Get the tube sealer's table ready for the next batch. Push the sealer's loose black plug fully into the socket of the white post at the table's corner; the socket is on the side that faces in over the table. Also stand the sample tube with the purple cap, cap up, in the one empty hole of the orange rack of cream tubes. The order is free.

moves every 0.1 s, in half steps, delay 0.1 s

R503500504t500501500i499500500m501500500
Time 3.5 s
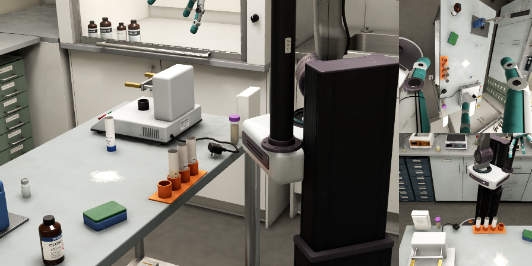C521 R487570631446584502446464576119t500431623i559534623m441534623e573537628

R509518523502502484500t500512500i490494500m510494500
R520544554502506459500
R527566579503508453500t500511500i491495500m509495500
R531574589503508465500t500507499i491495499m509495499
R537574592506508485500t500506500i491495500m509495500
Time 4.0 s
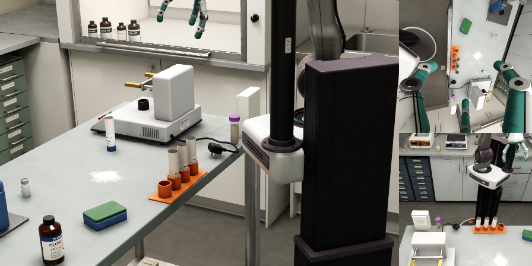C521 R492581643469595506441476578097t500445623i548528624m452528624e565537630

R541574593508508499500t500505500i491495500m509495500
R543574593514508512500t500505500i490494500m510494500
R541574591519510524500t500506500i490494500m510494500
R541574591521510521500t500507500i490494500m510494500
R541574591520510509500t500508500i496498500m504498500
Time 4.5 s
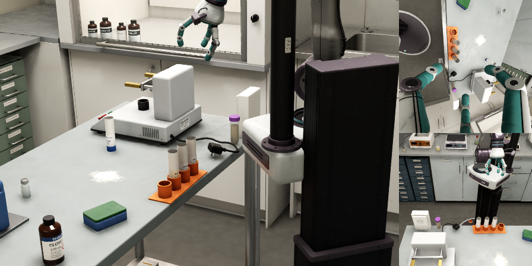C521 R500600664461590520451462578069t500454623i534519623m466519623e572537628

R539574591514508498500t500508500i496498500m504498500
R539574591509508493500t500508500
R539574593507508491500t500503499i491495498m509495498
R541574593507508491500t500518496i475485490m525485490
R543576593507506489500t500508499i491495498m509495498
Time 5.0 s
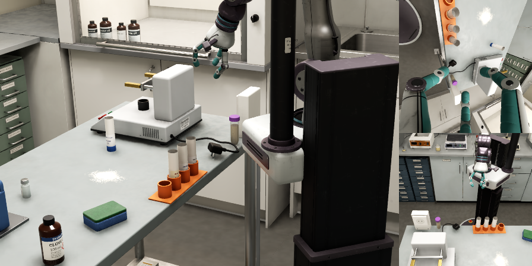C521 R507619685468590529454458578046t500465622i523514622m477514622e562538636

R543576591505504489500t500500501i507504502m493504502
R543574591505504489500t500493502
R541574591505502489500
R543574591503500490500
R543576589503500490500
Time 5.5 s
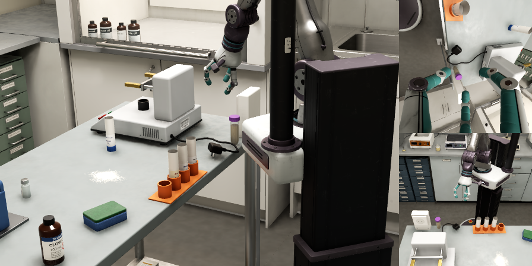C521 R515638706478592532451461578055t500466623i530517623m470517624e551545656

R543574587503498490500
R541574587503496490500
R541574587501496490500
R541576587501494490500
R537564574501494492500
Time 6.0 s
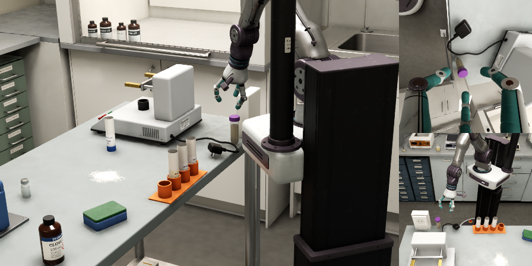C521 R524657728485594532445466576056t500465623i530517624m470517624e548560677

R530546552501496496500
R521526531502498498500
R512512516
hold
R504500501
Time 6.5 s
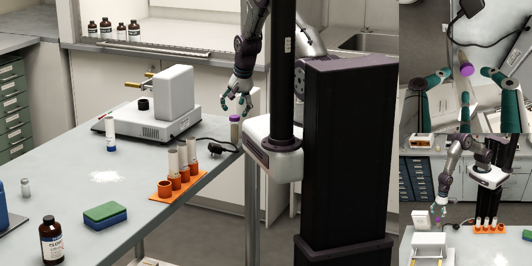C521 R527664736488594532443467575056t500465623i530517624m470517624e548567684

R504500501
hold
hold
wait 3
R506498497
hold
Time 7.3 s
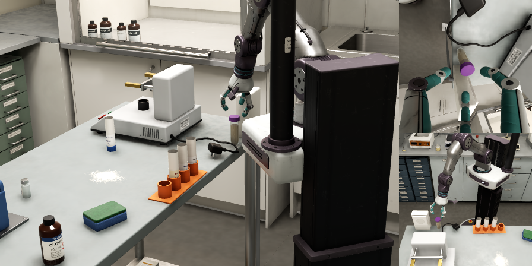C521 R527664736488594532443467575056t500465623i530517624m470517624e549567684

hold
R504498499500498500500
hold
hold
R503522504
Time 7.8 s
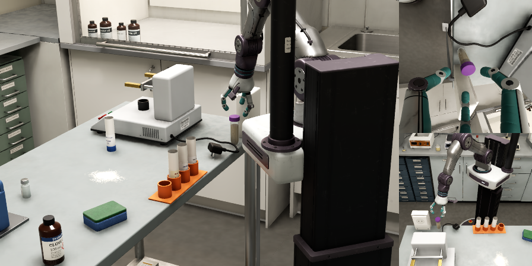C521 R528664736488594532442467575056t500465623i530517624m470517624e549567684

R503542508500502500500
R503550510
R503540510
R503526504
R504514501
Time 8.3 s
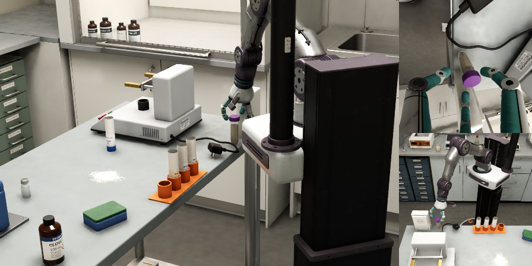C521 R528674739488594532443467575056t500465623i530517624m470517624e547575689

R504506497
hold
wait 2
Ri494496501m506496501
hold
Ri493496501m507496501
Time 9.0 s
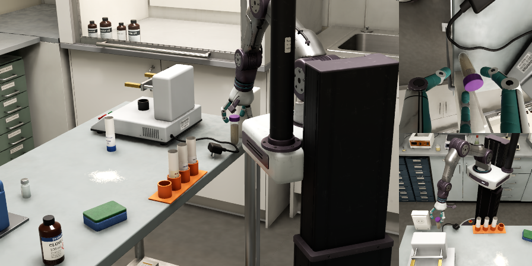C521 R528675738488594532443467575053t500465623i528516624m472516624e547575689

Ri492496500m508496500
Ri492495499m508495499
Ri492495499m508495499
Ri492495498m508496498
Ri491495497m509495497
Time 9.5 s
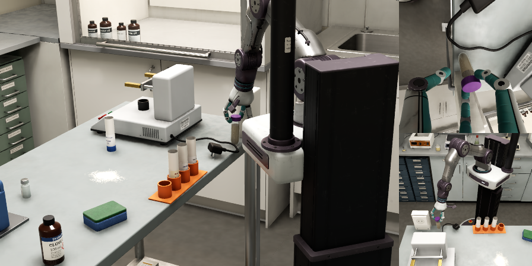C521 R528675738488594532443467575041t500465623i521512625m480512625e547575689

Ri491495497m509495497
hold
hold
R499462496
R497426492500498500500
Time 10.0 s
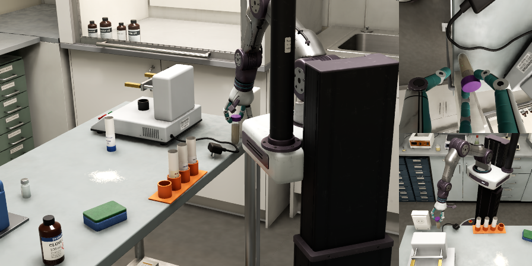C521 R528673738488594532443467575040t500465623i520512625m480511625e547574688

R497404490
R498406488500498500500
R496406488500498500500
R492408485500496500500
R482416470500492500500
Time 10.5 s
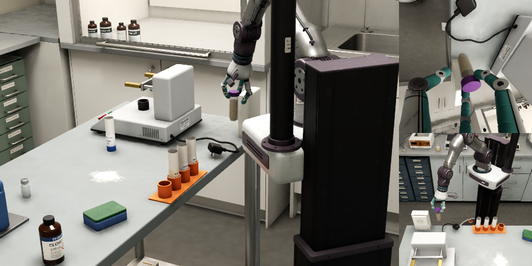C521 R526649735487594532441467574040t500465623i520512625m480511625e550559677

R469430450500488500500
R455456428500482500500
R445478413500476500500
R440494405500472500500
R438500404498472500500
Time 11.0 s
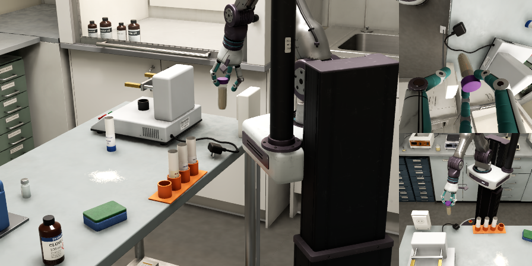C521 R515639718482594530429466562040t500465623i520512625m480511625e549549664

R436500404498470500500
R436500404498468500500
R436500402500468500500
R436500402498468500500
R436500402498466500500
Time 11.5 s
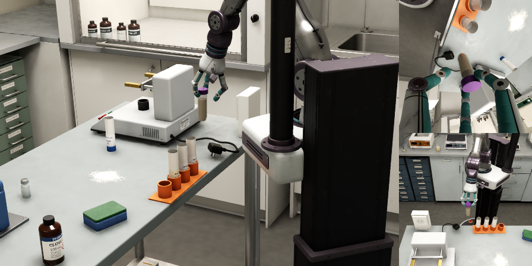C521 R499639694475594524415467542040t500465623i520512625m480511625e544546653

R435500400500466500500
R435500400500464502500
R433500400500464502500
R433502400498466500500
R436508402498468500500
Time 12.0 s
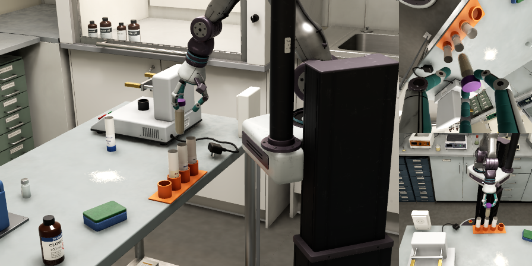C521 R484639670469594515407467515040t500465623i520512625m480511625e538546644

R440526407498470500500
R446548415500472502500
R455574428500476502500
R466586442500482500500
R478576459498488500500
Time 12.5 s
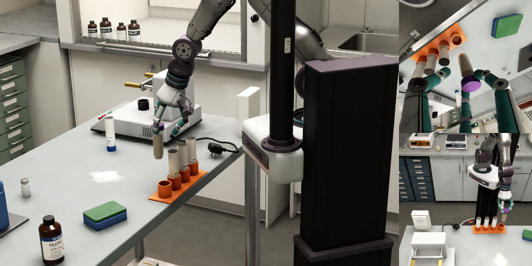C521 R471653651467594508406467494040t500465623i520512625m480511625e524554639

R486554472500492502500
R494530485
R499514492
hold
R502502500500500500500
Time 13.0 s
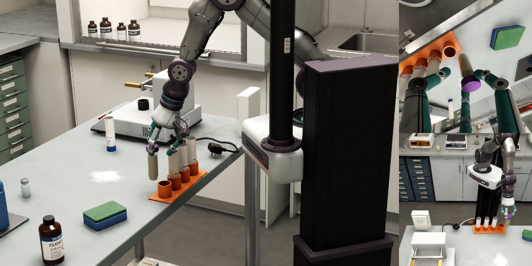C521 R469660647466594506406467491040t500465623i520512625m480511625e519559638

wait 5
R503500504
hold
hold
hold
R526500512500504500500
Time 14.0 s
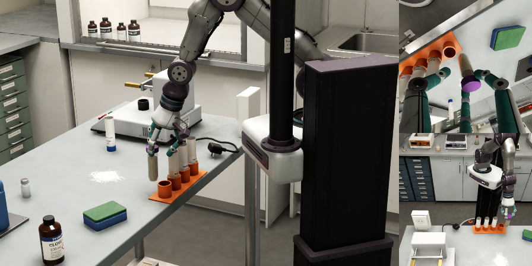C521 R469661647466594506406467491040t500465623i520512625m480511625e519559638

R547504522500508500500
R545514520500508500500
R526524514
R511532507
R505536503
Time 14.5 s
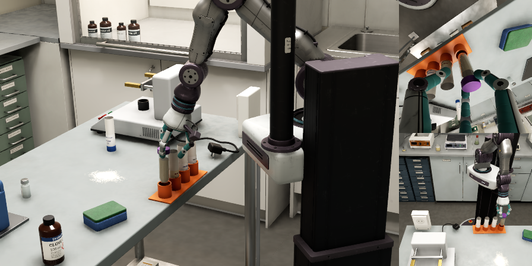C521 R476665650467594508406467495040t500465623i520512625m480511625e518560641

R502536502
R500534502
R502528502
R502520502
R502510502
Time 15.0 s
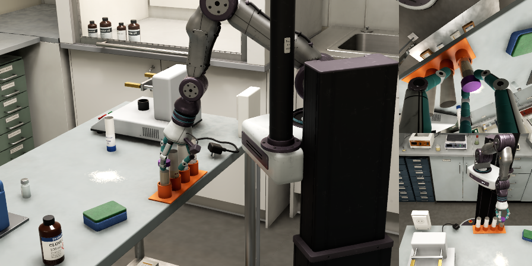C521 R476673650467594508406467495040t500465623i520512625m480511625e513566642

hold
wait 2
Ri496497499m504498499
Ri499500500m501500500
Rt500498500i502501500m498501500
Rt500495500i504502500m496502500
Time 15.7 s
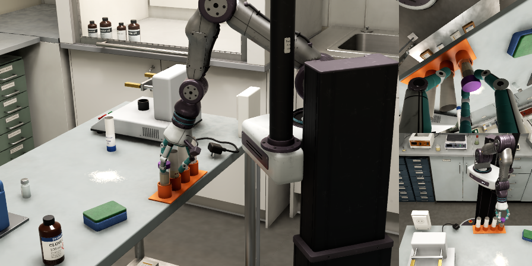C521 R476674650467594508406467495041t500465623i521512625m480512625e513566642

Rt500498500i503502499
Rt500503500
R502500502t500506500i503502499m497502499
Ri502501500
Ri505503500m495503499
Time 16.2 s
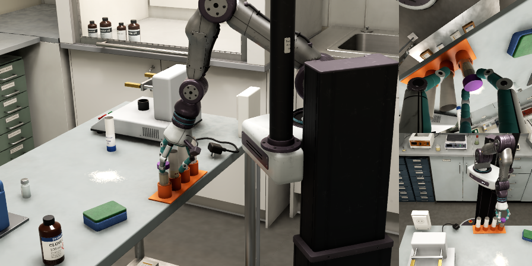C521 R476674650467594508406467495047t500466623i525514624m476514624e513566642

Ri504502499
Ri502501499m498501499
hold
hold
R503470504500502500500t500498500i502501500m498501500
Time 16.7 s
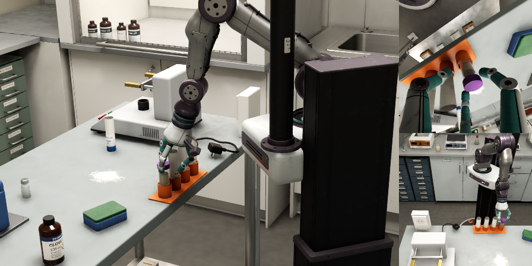C521 R476674650467594508406467495050t500468623i528516623m472516623e513566642

R505444507498508500500
R516432524490536499500
R525436545482566501500
R531440560476590501500
R532446568474598502500
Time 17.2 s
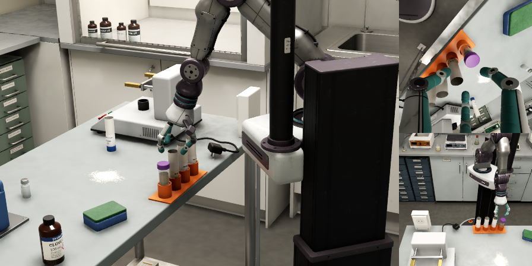C521 R480659658470595510412468536054t500466623i530517623m471517623e524555644

R534456572474602502500
R534466572476602503500
R536480572476604503500
R536492572478604505500
R536508572478604505500
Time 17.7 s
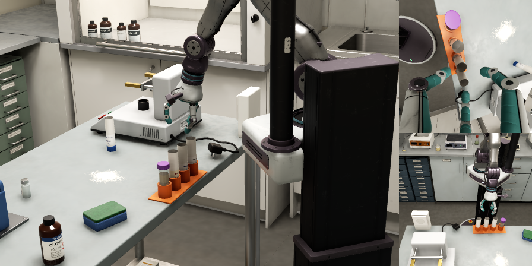C521 R487652674478597513477482596054t500466623i530517623m471517623e531552650

R536518572480602505500
R538526571480602505500
R538528571483604506500
R538528571483604506500
R538528569485604506500
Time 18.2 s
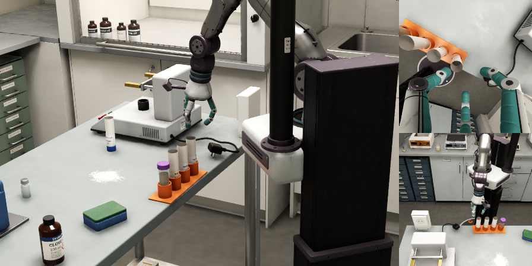C521 R495658692485598513563499578054t500466623i530517623m471517623e531557662

R538530569485602506500
R538530569487602506500
R538532569486602504500
R538536567488602504500
R538546567488600504500
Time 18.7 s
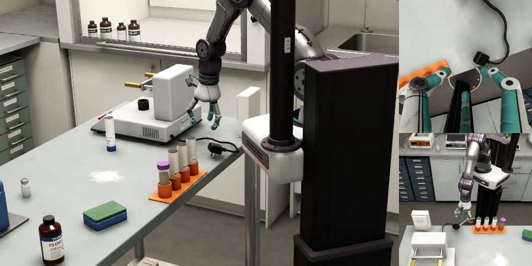C521 R504666709492599510600508499054t500466623i530517623m471517623e533567675

R535550564490596503500
R529544550494578503500
R521530533496554503500
R513516518498528502500
R507506507500512502500
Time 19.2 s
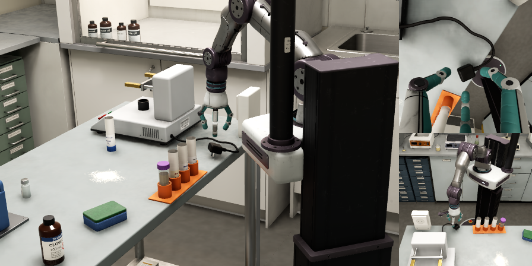C521 R509676721495600507582508443054t500466623i530517623m471517623e534578684

R504502501500504502500
R504500499500502500500
hold
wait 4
R501498496
hold
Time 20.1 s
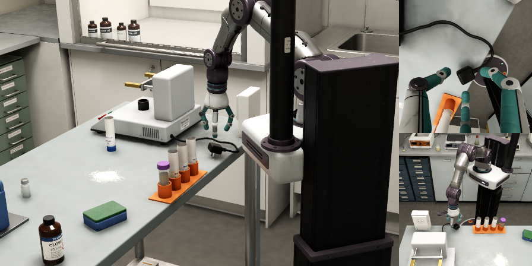C521 R510676721495600507580508441054t500466623i530517623m471517623e534578684

hold
hold
Rt500513500i485491500m483510500
Ri483490499m481511500
Ri481489496
Ri480489493m491505499
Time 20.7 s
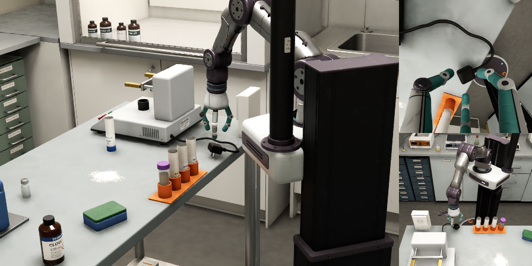C521 R510676720495600507580508441049t500477623i518510624m457525624e534578684

Ri481489491
hold
Ri491495495
hold
hold
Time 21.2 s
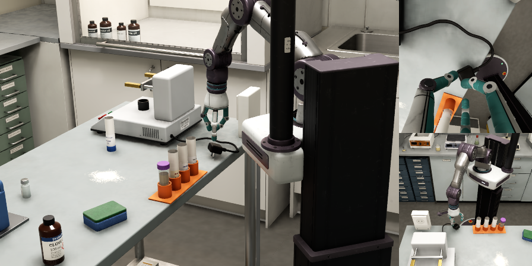C521 R510676720495600507580508441040t500479623i497498614m452528623e534578684

R495518507491474493500
R486538514480450487500
R484548516478448487500
R490544512483464492500
R497534505491480495500
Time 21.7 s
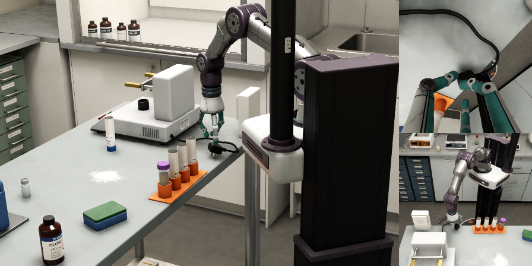C521 R507684723503600495594495466041t500479623i496498614m451528623e531594688

R502526498
R504516497
R502512498
hold
R502502500
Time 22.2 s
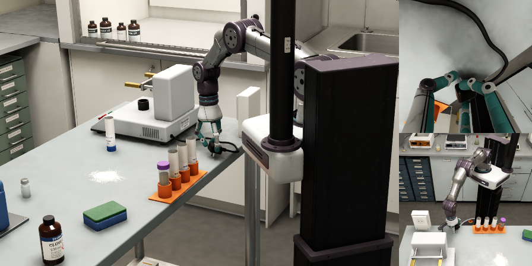C521 R507689723505600493596493471041t500479623i496498614m451528623e530599689

hold
hold
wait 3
R503500495500500500500
R503502492
hold
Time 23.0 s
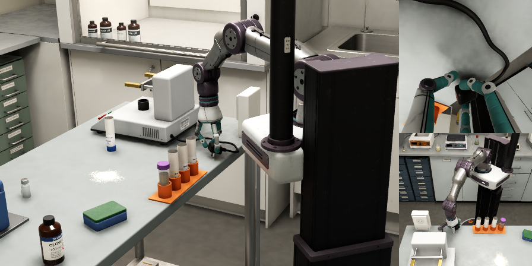C521 R507690723505600493596493471041t500479623i496498614m451528623e530598689

hold
hold
Rm508495500
hold
Rm507496500
hold
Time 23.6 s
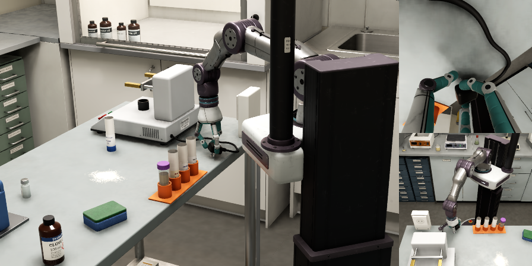C521 R507690722505600493596493471036t500479623i496498614m457525623e530598689

Rm504498500
Rm505497500
Rm507496500
Rm507496500
Ri499499499m508495500
Rm509495500
hold
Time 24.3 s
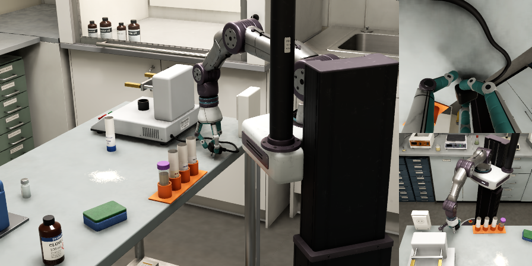C521 R507690722505600493596493471035t500479623i497498614m459524623e530598689

hold
R500486502500484502500
R499476504498466502500
R497478507497446505500
R497488507495434505500
R497494508495428507500
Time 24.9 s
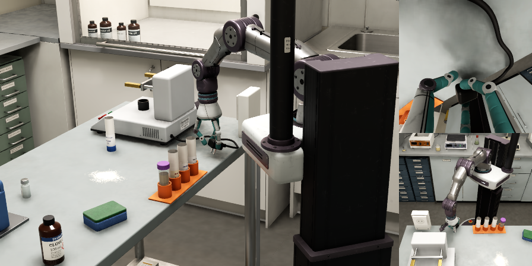C521 R506686724505600493600495498033t500479623i498499615m459524623e530598689

R497494508495428507500
R499496508495428507500
R501496506495426507500
R505498505495426507500
R505496505497428507500
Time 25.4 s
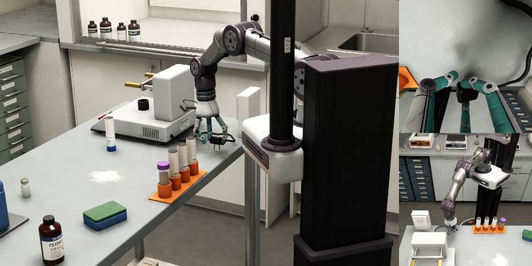C521 R505686726506600492581500559032t500479623i499500616m460523623e530600690

R507496505497428507500
R507496503495428507500
R508500501495428507500
R510502501495430507500
R510502501497444507500
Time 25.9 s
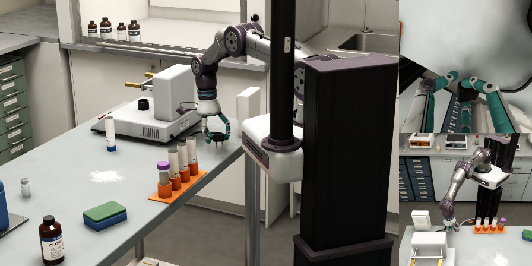C521 R506686727506599492531506595032t500479623i500500616m460523623e531601690

R508500499497462505500
R504500497498478502500
hold
R502498498500496500500
hold
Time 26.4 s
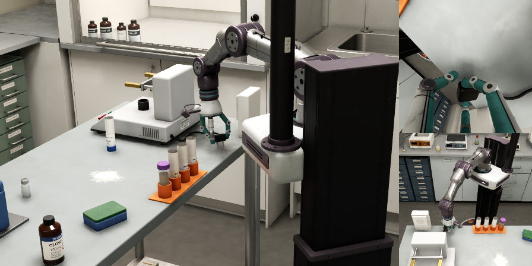C521 R507686727506599491507508599032t500479623i500500616m460523623e531601690

R502498498500498500500
hold
hold
R514498510502504502500
R525500523502508502500
R532500530502512502500
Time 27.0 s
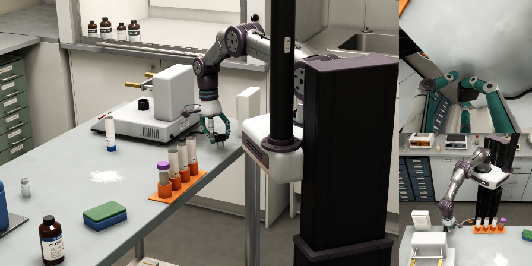C521 R509686729505600492508508599032t500479623i500500616m460523623e533601692

R532500528502512502500
R526502525504510501500
R521506521504508501500
R516510514502506502500
R511510507
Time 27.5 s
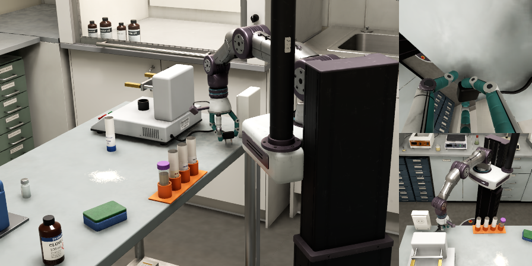C521 R515687735504600493517506598032t500479623i500500616m460523623e537605694

R507506503
hold
hold
hold
hold
hold
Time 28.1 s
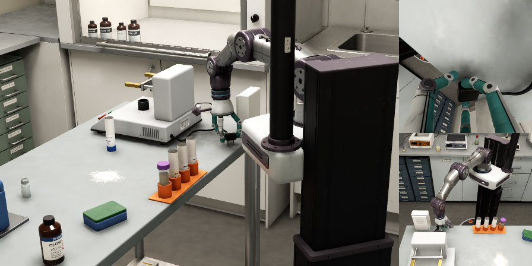C521 R516689736503600494518506598032t500479623i500500616m460523623e537606695

Ri494497496m491505500
Ri491495493m486508499
Ri489494491m483510498
Ri492495492m487508497
R502500498500502500500i501500500m501499500
Ri505503504m508495501
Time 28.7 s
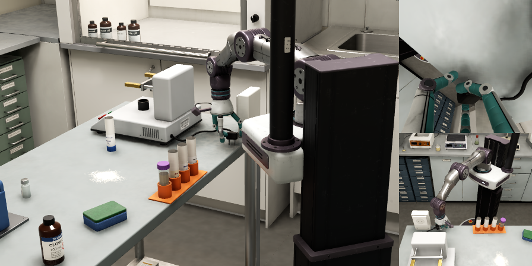C521 R516689736503600494518506598053t500479623i490494608m443533622e537606695

Ri506504506m511494502
Rm507496501
Rm504497500
Rm506497500
Rm506496500
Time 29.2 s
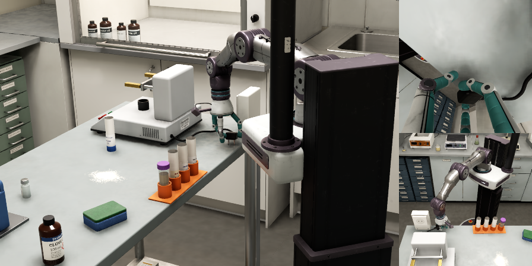C521 R516689736503600493519506598040t500479623i495497613m453527623e537606694

Rm506497500
Ri501501500
Rm493504501
Rm490506500
Rm489506499
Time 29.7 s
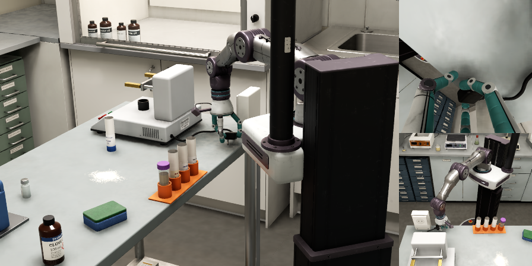C521 R516689736503600493519506598040t500479623i497498613m452527623e537606695

hold
Rm499500500
Ri499500500m502499500
Rm503498501
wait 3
R496496501502512500500
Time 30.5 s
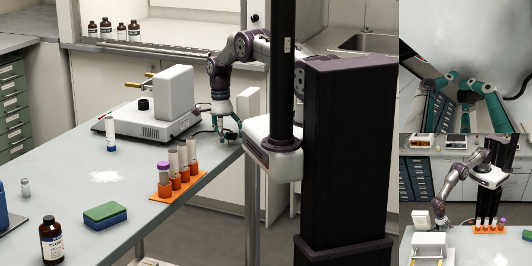C521 R516689736503600493519506598044t500479623i496498613m447530623e537606694

R490496503504528499500
R493498509504544499500
R498500512504554497500
R504502518504558497500
R506504517504556499500
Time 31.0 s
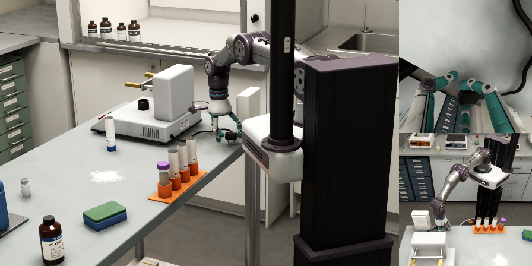C521 R514689739503600495549503587044t500479623i496498613m448530623e537611695

R508504515504546499500
R506502511502532500500
R505500505500516500500
R504498501500508500500
hold
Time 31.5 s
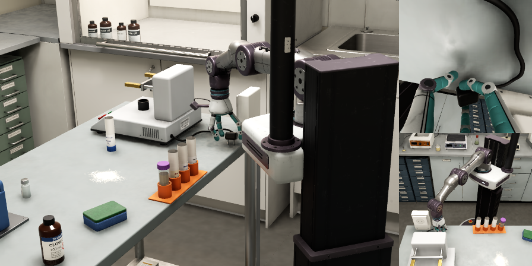C521 R515690742502600496573501569044t500479623i496498613m448530623e538616695

hold
hold
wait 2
R504500501502512500500
R507502505502522500500
R507502505500520500500
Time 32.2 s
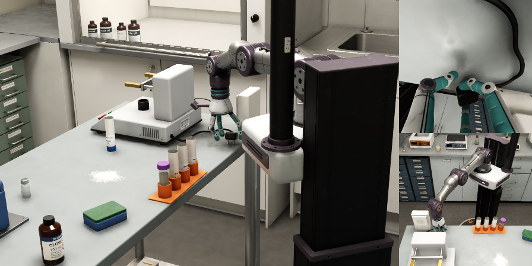C521 R515690742502600496577501564044t500479623i496498613m448530623e539617695

R506500501500508500500
hold
hold
hold
Ri499499499m513492500
hold
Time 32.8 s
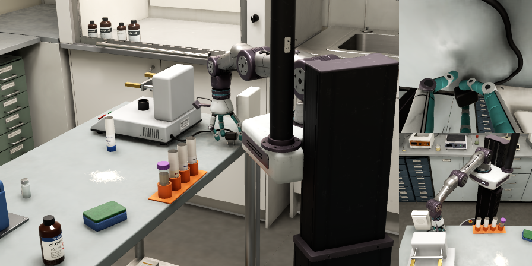C521 R516690743502600496580501559044t500479623i496498613m448530623e539619695

Rm513493500
Rm509495499
Ri499500499m511494499
Ri499499498m514492497
Rm517490497
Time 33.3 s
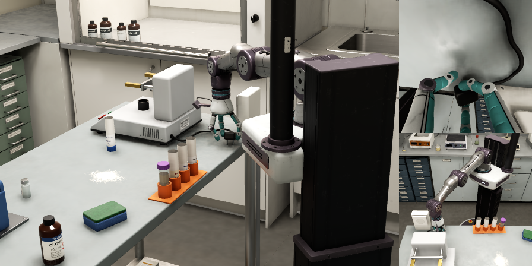C521 R516690743502600496580501559036t500479623i496498613m459524623e539619695

Ri497499497m519489497
Ri496498496m521488497
Ri494497495m523487497
hold
hold
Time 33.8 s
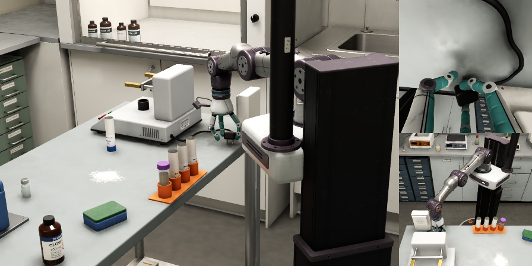C521 R516690743502600496580501559034t500479623i497498613m460523623e539619695

R501494492498482500500
R498488486496464501500
R497488480494452501500
R499494478494448501500
R501498478494444503500
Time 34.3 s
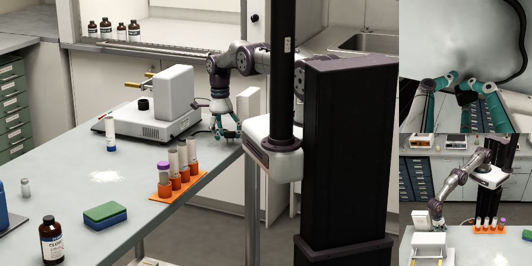C521 R515689741503600494563503577034t500479623i497498613m460523623e538614695

R501498480494444503500
R501498480492446503500
R501500480492448503500
R502500484494458503500
R502500488496470503500
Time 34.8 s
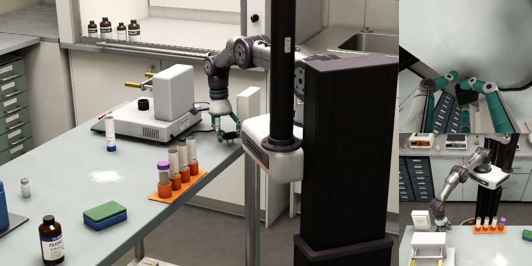C521 R515689736505599490521508597033t500479623i498499614m460523623e537610694

R503498492496484501500
R503498495498492500500
hold
hold
hold
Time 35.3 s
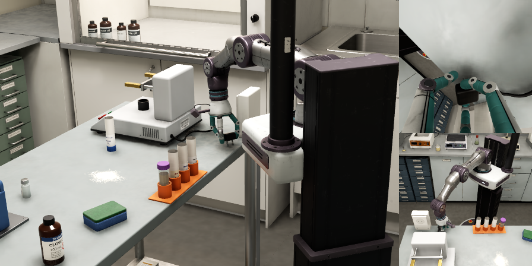C521 R515689735506599489510510599032t500479623i498499614m460523623e536610694

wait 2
R502502498502498502500
R500506500505498503500
R499506504511500507500
R499504506518500510500
R501502506524500513500
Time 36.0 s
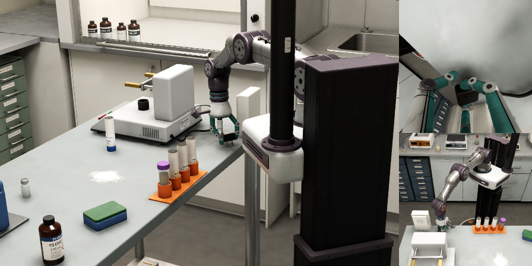C521 R514690736502600496510503599033t500479623i497499613m460523623e537605694

R501502506528500514500
R501502504533500516500
R500502500533498518500
R500502498533498518500
R500504498531500516500
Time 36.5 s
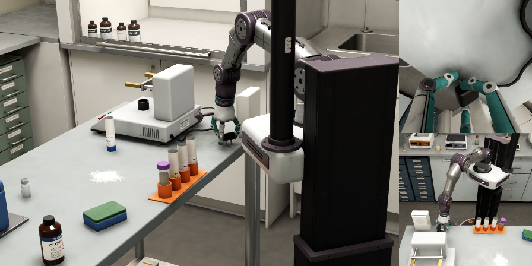C521 R514690737488597523511478597033t500479623i497499613m460523623e538591692

R500504498524500513500
R498504498518500510500
R498502498511498507500
hold
hold
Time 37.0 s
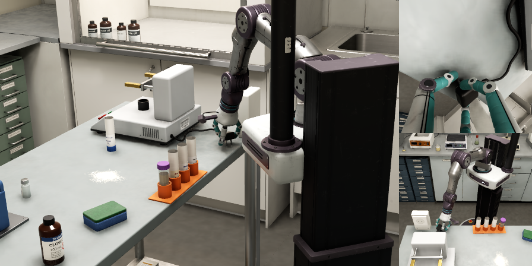C521 R514690737482591536513466593033t500479623i497499613m460523623e538589691

hold
hold
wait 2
R496506501513500508500
R494506503529500516500
R496506503535500519500
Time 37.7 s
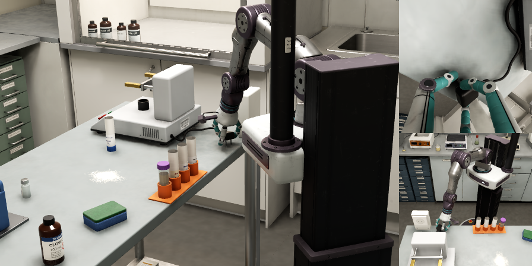C521 R514690738479588542514461591033t500479623i497499613m460523623e538589692

R494508503535500519500
R494508503535498519500
R496508503537498519500
R496508503537498519500
R496508501533500520500
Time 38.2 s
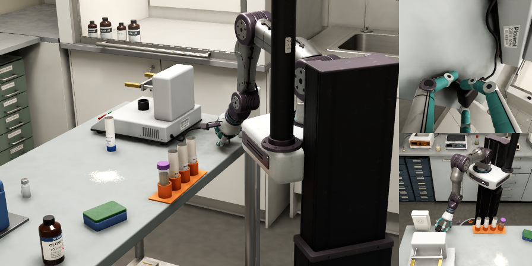C521 R513690740466567566523437575033t500479623i498499614m460523623e537597693

R496506501527500516500
R498502498520498511500
R498502498511498507500
hold
R502500500502500502500
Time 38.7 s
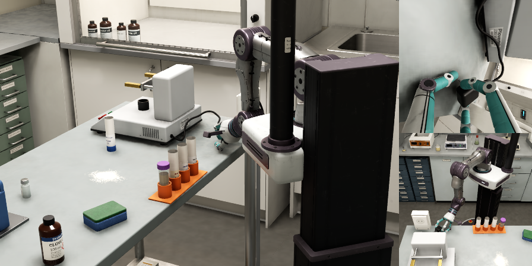C521 R512691740461551577529428563032t500479623i498499614m461523623e537605694

hold
hold
R500498498
hold
hold
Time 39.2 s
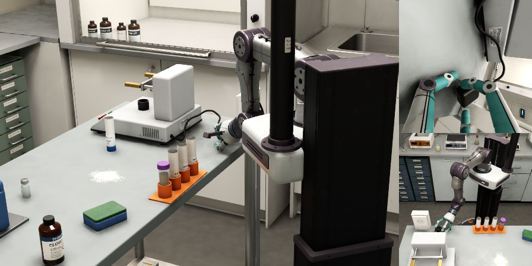C521 R513691740460550577530428562032t500479623i498499614m460523623e537605694

hold
hold
hold
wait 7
R500476498489498493500
R497454496476498487500
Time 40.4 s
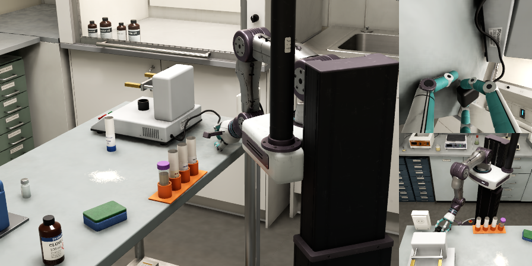C521 R512689740461552576528429564032t500479623i498499615m460523623e537603694

R499438494469496482500
R501436496469496480500
R506432499470492474500
R511430505471486470500
R515426508473482467500
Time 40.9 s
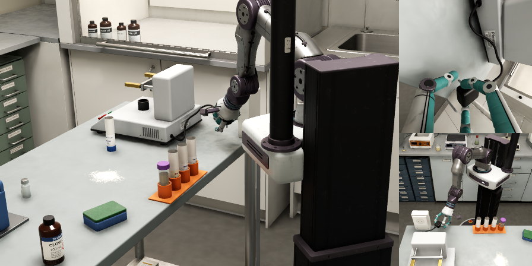C521 R513674740471576558511443581032t500479623i498499615m460523623e540578688

R516426510473480469500
R516426510471478470500
R518428510472478472500
R520430513470476474500
R525436521470476476500
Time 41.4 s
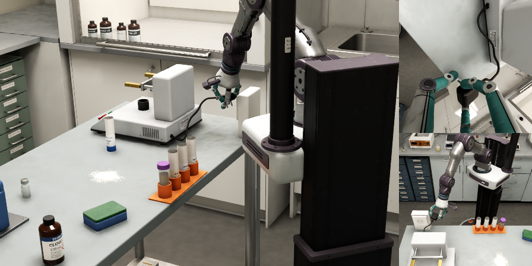C521 R517657742484593533483464592032t500479623i498499615m460523623e545568683

R533452532473480480500
R538472541480486485500
R539490545484490490500
R536498543489492493500
R529500534493496495500
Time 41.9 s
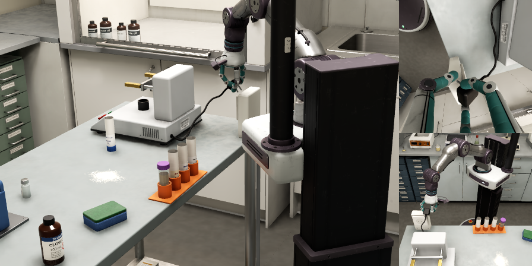C521 R525651751495599515468484593032t500479623i498499614m460523623e548578691

R523500523496498499500
R514500510
R509498505i495497497m503498500
Ri494496496m505497500
Ri492496495m507496500
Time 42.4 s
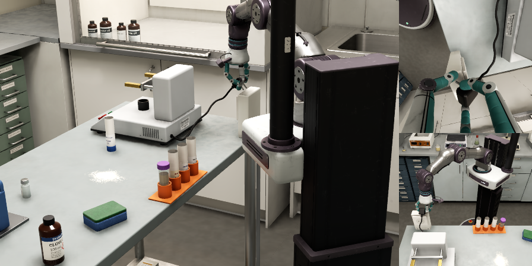C521 R528651755496599513467486593036t500479623i495497613m459524623e549584694

R504500499500500500500i493496494m511494499
Ri495497495m514492498
R504498497i498499497m518490497
hold
hold
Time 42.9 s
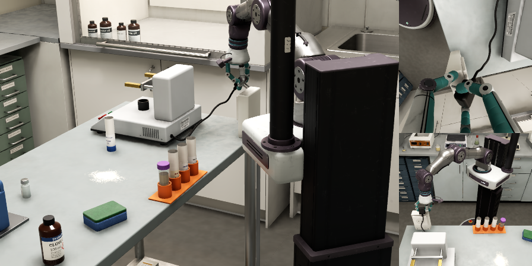C521 R528651755496599513467486593039t500479623i492495610m458524623e549584694

Ri506503505m507496501
Ri508504506m510494501
R498504500502496500500i509505507m513493501
R488512502504488499500m515491500
R484518502504486499500i499500499m516491498
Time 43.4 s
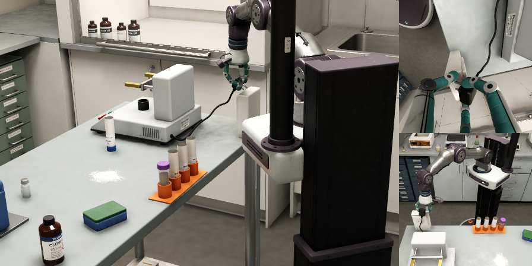C521 R526652755495599514463485592032t500479623i503502618m462522624e548585694

R488520502506488501500i493496495m515492497
R492518501506494501500
R494514499508496503500m498501499
R494512499511498505500m498501498
R494512499513498504500
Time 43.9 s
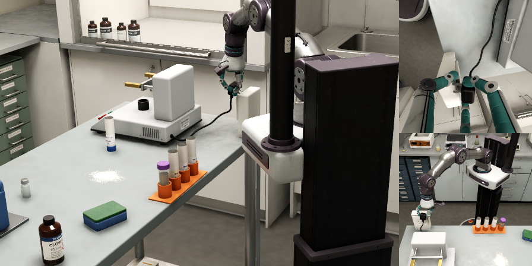C521 R523657756493598520458479588032t500479623i500500616m460523623e547584693

R496512499513498504500m502499498
R496512499513498504500i497498497m506497500
R498510498511500505500i497498497m509495501
R500508498508500503500
R502504498507500503500
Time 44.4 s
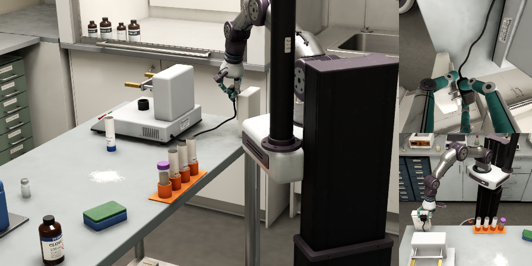C521 R522660756489595529458469585035t500479623i496498613m459524622e547580692

R502502498m506497501
Rm509495501
Ri497498498m512493501
Ri497498497m515491500
Rm517490499
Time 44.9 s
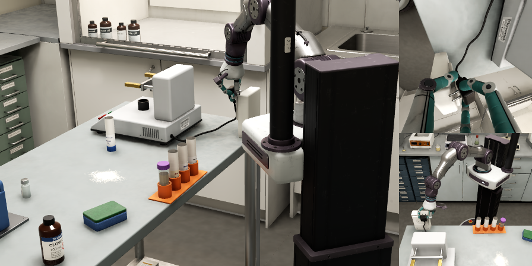C521 R522660756489595530458468585035t500479623i496498613m459524624e547580691

Rm519489498
R502500498
hold
hold
Rt500480500m505497499
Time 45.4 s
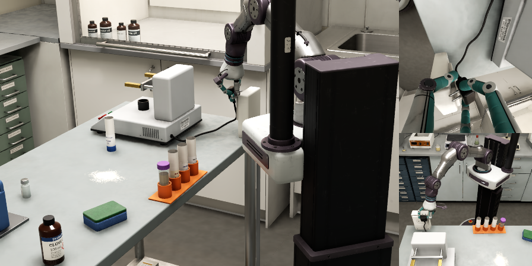C521 R522660756489595530458468585034t500479623i496498612m459523624e547580691

Rt500463500m507496498
Rt500471501m509495497
Rt500482501m511494497
Rt500490500m514492497
Rt500491500m517490498
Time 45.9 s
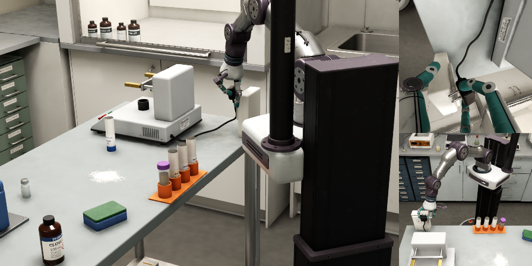C521 R522660756489595530458468585058t500445625i496498612m459524621e547580691

Rt500490499m520488499
Rt500490498m520489500
hold
hold
hold
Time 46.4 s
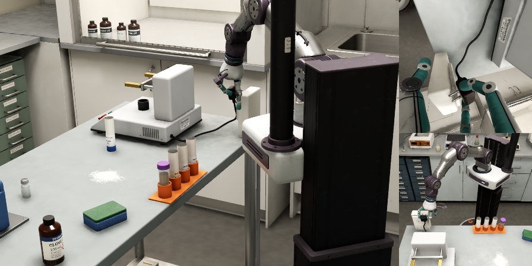C521 R522660756489595530458468585066t500432623i496498612m459523623e547580691

hold
R495498505
R485500510
R478508517
R481520521
R491534521500500500500
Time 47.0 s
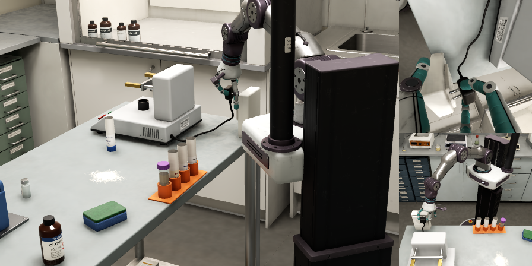C521 R518661759488595530458468585064t500432623i498499614m460523624e545586693

R505544520
R512548516498500498500
R516542514
R514528510498500498500
R511514507
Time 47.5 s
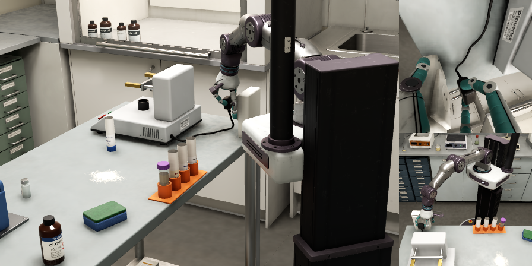C521 R519672763489595528458470586064t500431623i498499614m460523624e545599697

hold
R506502499500500500500
R504502499
hold
hold
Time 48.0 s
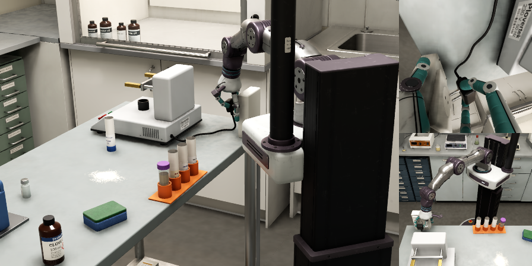C521 R520673764490596528458471586065t500431623i497499613m460523623e545601697

hold
hold
R506500499498498498500
R510502501498494498500
R510502501498494498500
R510502499500496498500
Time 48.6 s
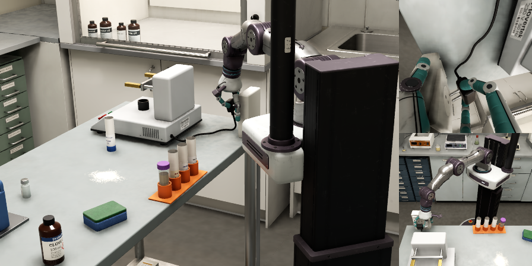C521 R521674764491596527456472585065t500432623i497499613m460523624e546603698

R508502497
R508500497
R508500497
R507500495
Rt500496499m504498499
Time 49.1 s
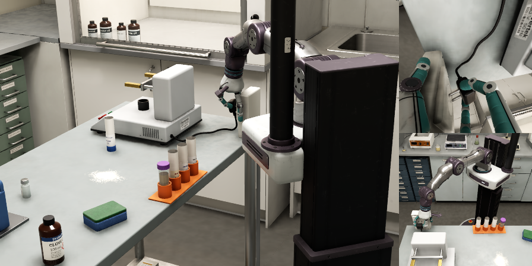C521 R523674764491596527455472585065t500432623i498499613m460523624e547601698

Rt500499501m506497499
R504498497t500502502m507496498
Rm511494498
Rt500502501m513492498
Rt500498499m516491498
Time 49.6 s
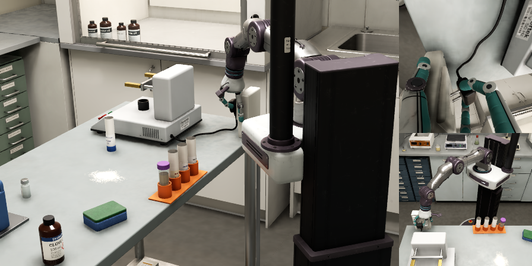C521 R523674764491596527455472585066t500432624i497498612m459524622e547600698

hold
hold
hold
R504498497
R506498497500498500500
R508496497
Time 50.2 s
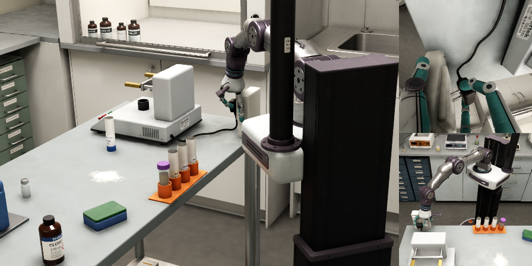C521 R523674764491596527454472584067t500430623i497498613m459523622e547600698

R507494495
R507494495500498500500
R509494495t500499499m504497502
R511494494t500495497m506496502
R511494494t500492496m509495503
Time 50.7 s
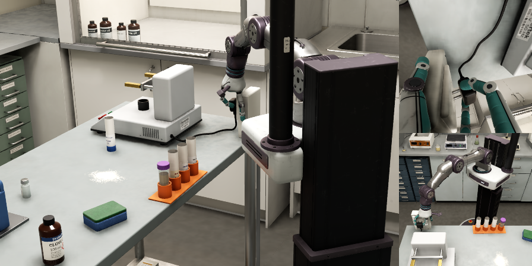C521 R524673763491596527453472584068t500429622i497498613m459524623e547597697

Rt500490495m512493502
R507498495t500495498i496498496m515491500
R505498495498500500500t500502501m517490497
hold
hold
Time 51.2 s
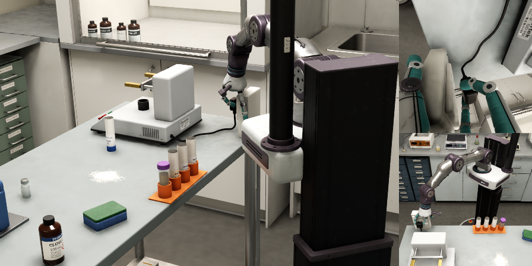C521 R525672763491596526453473584071t500423620i497498613m460523624e548596697

Rt500512505m504498497
R505498495t500512505m505497496
Rt500511505
Rt500502502m510494497
Rt500494498i496498496m513492498
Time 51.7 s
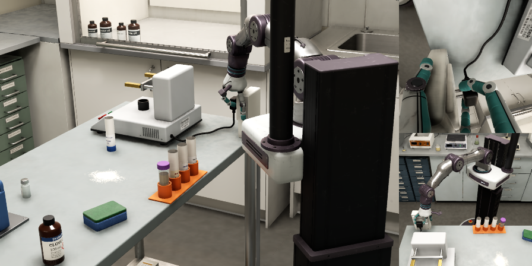C521 R525673763491596526453473584065t500435626i496498611m458524621e548596697

Rt500489495m517490500
hold
Rt500501499m505497503
Rt500503500i514508511m492504500
Ri521512513m487507498
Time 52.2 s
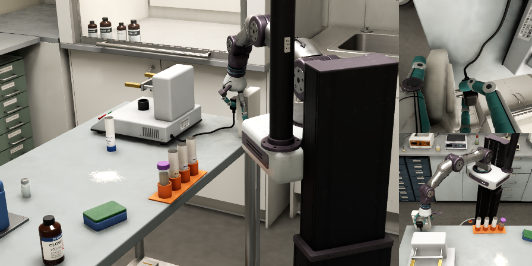C521 R525673763491596526453473584069t500429622i496498612m458524623e548596697

Ri523513513m484509495
Rt500501501i512507507m494503498
Rt500502502i499500501m503498500
Rt500502501i494496498m507496501
Rt500499500i493496497
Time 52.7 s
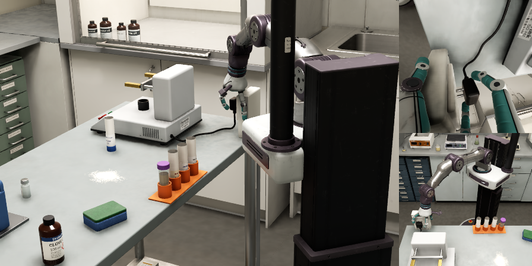C521 R525672763491596526453473584081t500431623i513508624m450529621e548596697

Rt500494498m503498501
Rt500493497
Rt500496498
Rt500498499
Rt500500501
hold
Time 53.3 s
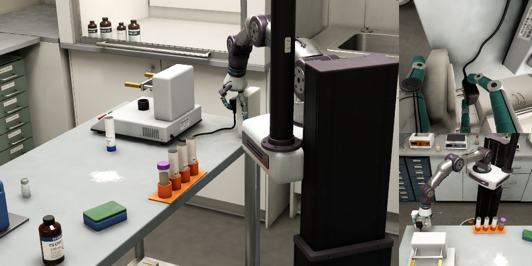C521 R525672763491596526453473584080t500424621i509505622m453527622e548597697

R502500500t500502501
R496500503504498501500t500505501
R491502505508498503500t500506501
R485502510510496503500t500505500
R481502511510496503500t500500499
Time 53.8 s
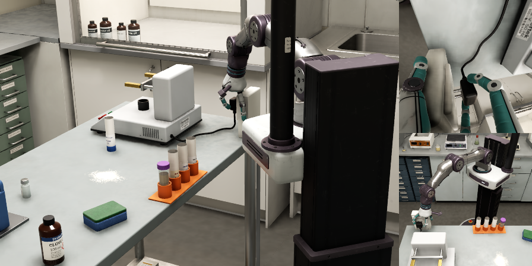C521 R524673764490595529452470582076t500430622i509505622m453527622e547597697

R477502511508494503500t500494498
R477504505508490501500t500497500
R481502495503482495500t500503503
R488500484497476492500t500502501
R494496475490470487500t500503501i499500501m500500501
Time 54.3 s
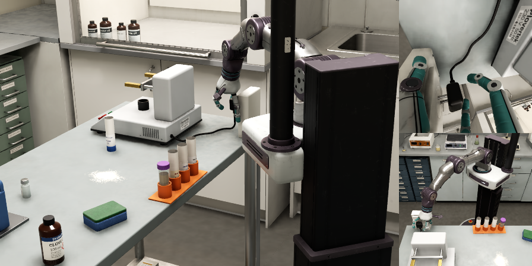C521 R518674765487593533444466575077t500429623i509505622m453527622e544598697

R500494472486468486500
R506494471484468484500t500502500
R511494474484472486500
R513494480486482490500
R514494486489492493500
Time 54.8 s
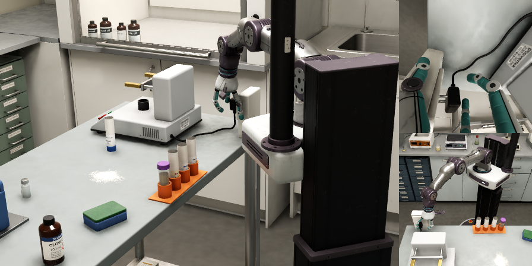C521 R519673758493598519423482561075t500431623i509505623m453527623e544600697

R515496490492498497500
R515496492493500497500
R513498492
R515498492496502499500m500500501
R517498492496504499500m502499502
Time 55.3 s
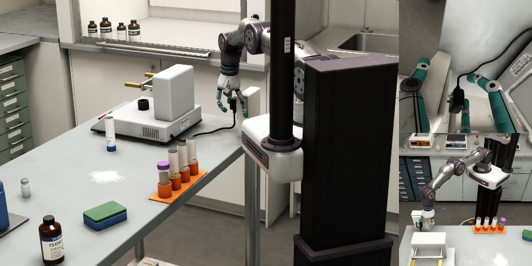C521 R521672757495599514421488560076t500431623i508505623m451528622e544601697

R517498492496504499500m504497502
R519500489496504499500m509495503
R521500489m512493503
R517500492498506500500m514492502
R515502492m515492500
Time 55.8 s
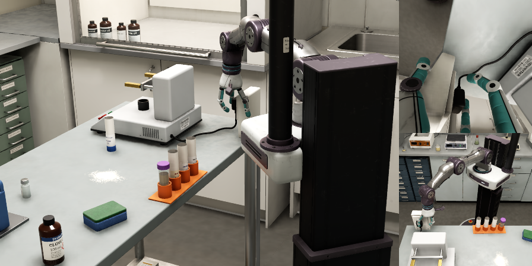C521 R523671755496599511421490560076t500431623i508505623m451528624e545599697

Rm515491499
Rm514492499
hold
Rm511494499
Rm509495500
R515502492m508495501
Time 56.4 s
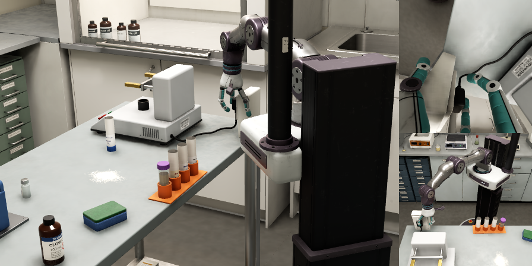C521 R523671756496599511420490560074t500431623i508505623m454527622e546598697

Rm507496502
Rm507496503
Rm507496503
R515502492m508496503
R517504492496510501500
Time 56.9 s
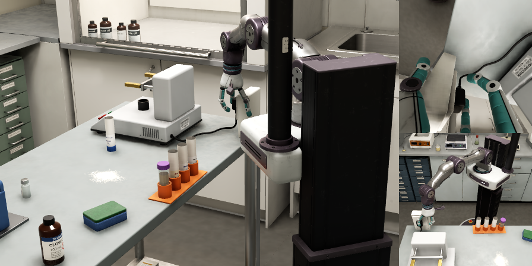C521 R523671755496599512420490559076t500431623i508505623m451528624e546598697

R519504491m510494501
R521504491494512501500m512493500
R523504491m513493499
R523504489
R519504489m512493498
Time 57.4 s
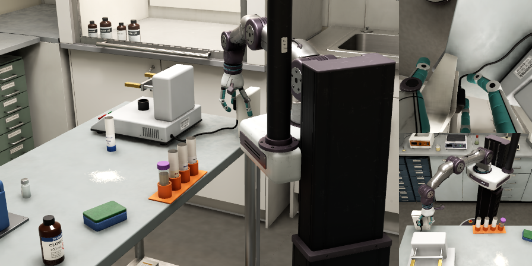C521 R524671755497599510421491560075t500431623i508505623m453527623e546598697

Rm511494499
Rm511494500
Rm511494502
Rm510494504
Rm511494505
Rm511494505
hold
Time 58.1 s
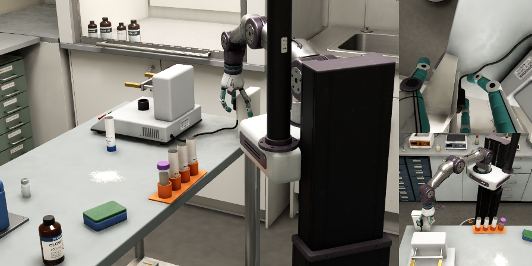C521 R524671755497599510420492560076t500431623i508505623m452528624e546598697

Rm512493502
R515506492t500506502i514508503m502499498
R506508497500510502500t500504500i548528500m491505497
R492506503505506503500t500499500i550529500m485509497
R477496511509504505500m484509497
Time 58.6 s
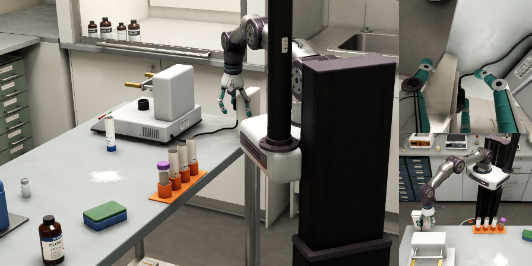C521 R524672755496599512421490560103t500435623i541524628m446531623e546599697

R465480513511504507500m487507497
R462458505513506506500m499501500
R467436499515508508500m503498502
R477430491522514513500
R486436484527518518500m503498501
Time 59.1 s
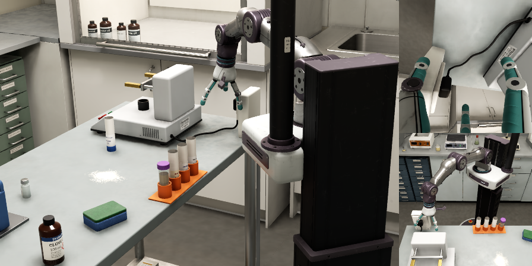C521 R515661757490596524426476563119t500431623i560534624m439535623e543587693

R493450479531520522500
R497460478532520524500
R497468478530518526500
R495470480528516526500
R498476484523512521500
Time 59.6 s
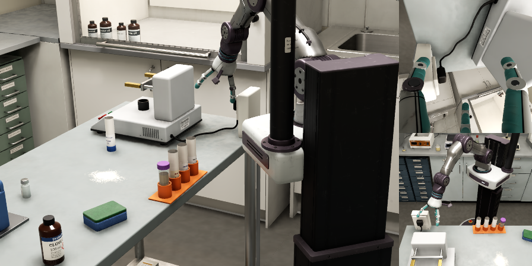C521 R513650753477583551445445563119t500431623i560534624m440534623e545568683

R498482488516508516500
R499490494509504509500
R502496498
R502498500500502502500
hold
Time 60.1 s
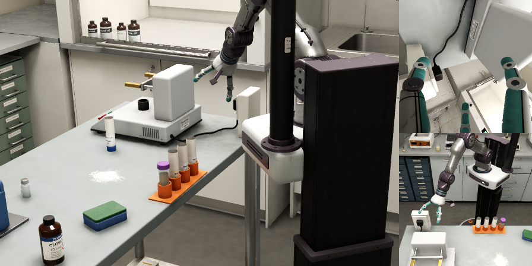C521 R512648751473576558452437561119t500431623i560534624m440534623e546565681

R504498497
hold
hold
hold
hold
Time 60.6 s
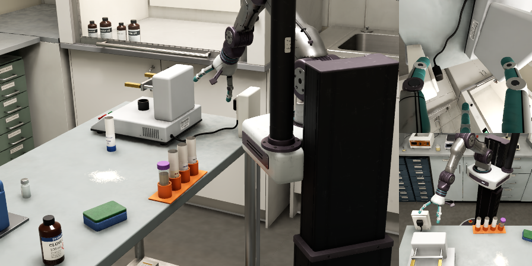C521 R512648751473576558452436561119t500431623i560534624m440534623e546565681

hold
hold
hold
hold
hold
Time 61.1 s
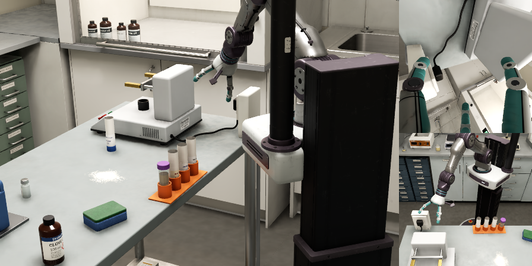C521 R512648751473576558452436561119t500431623i560534624m440534623e546565681

done
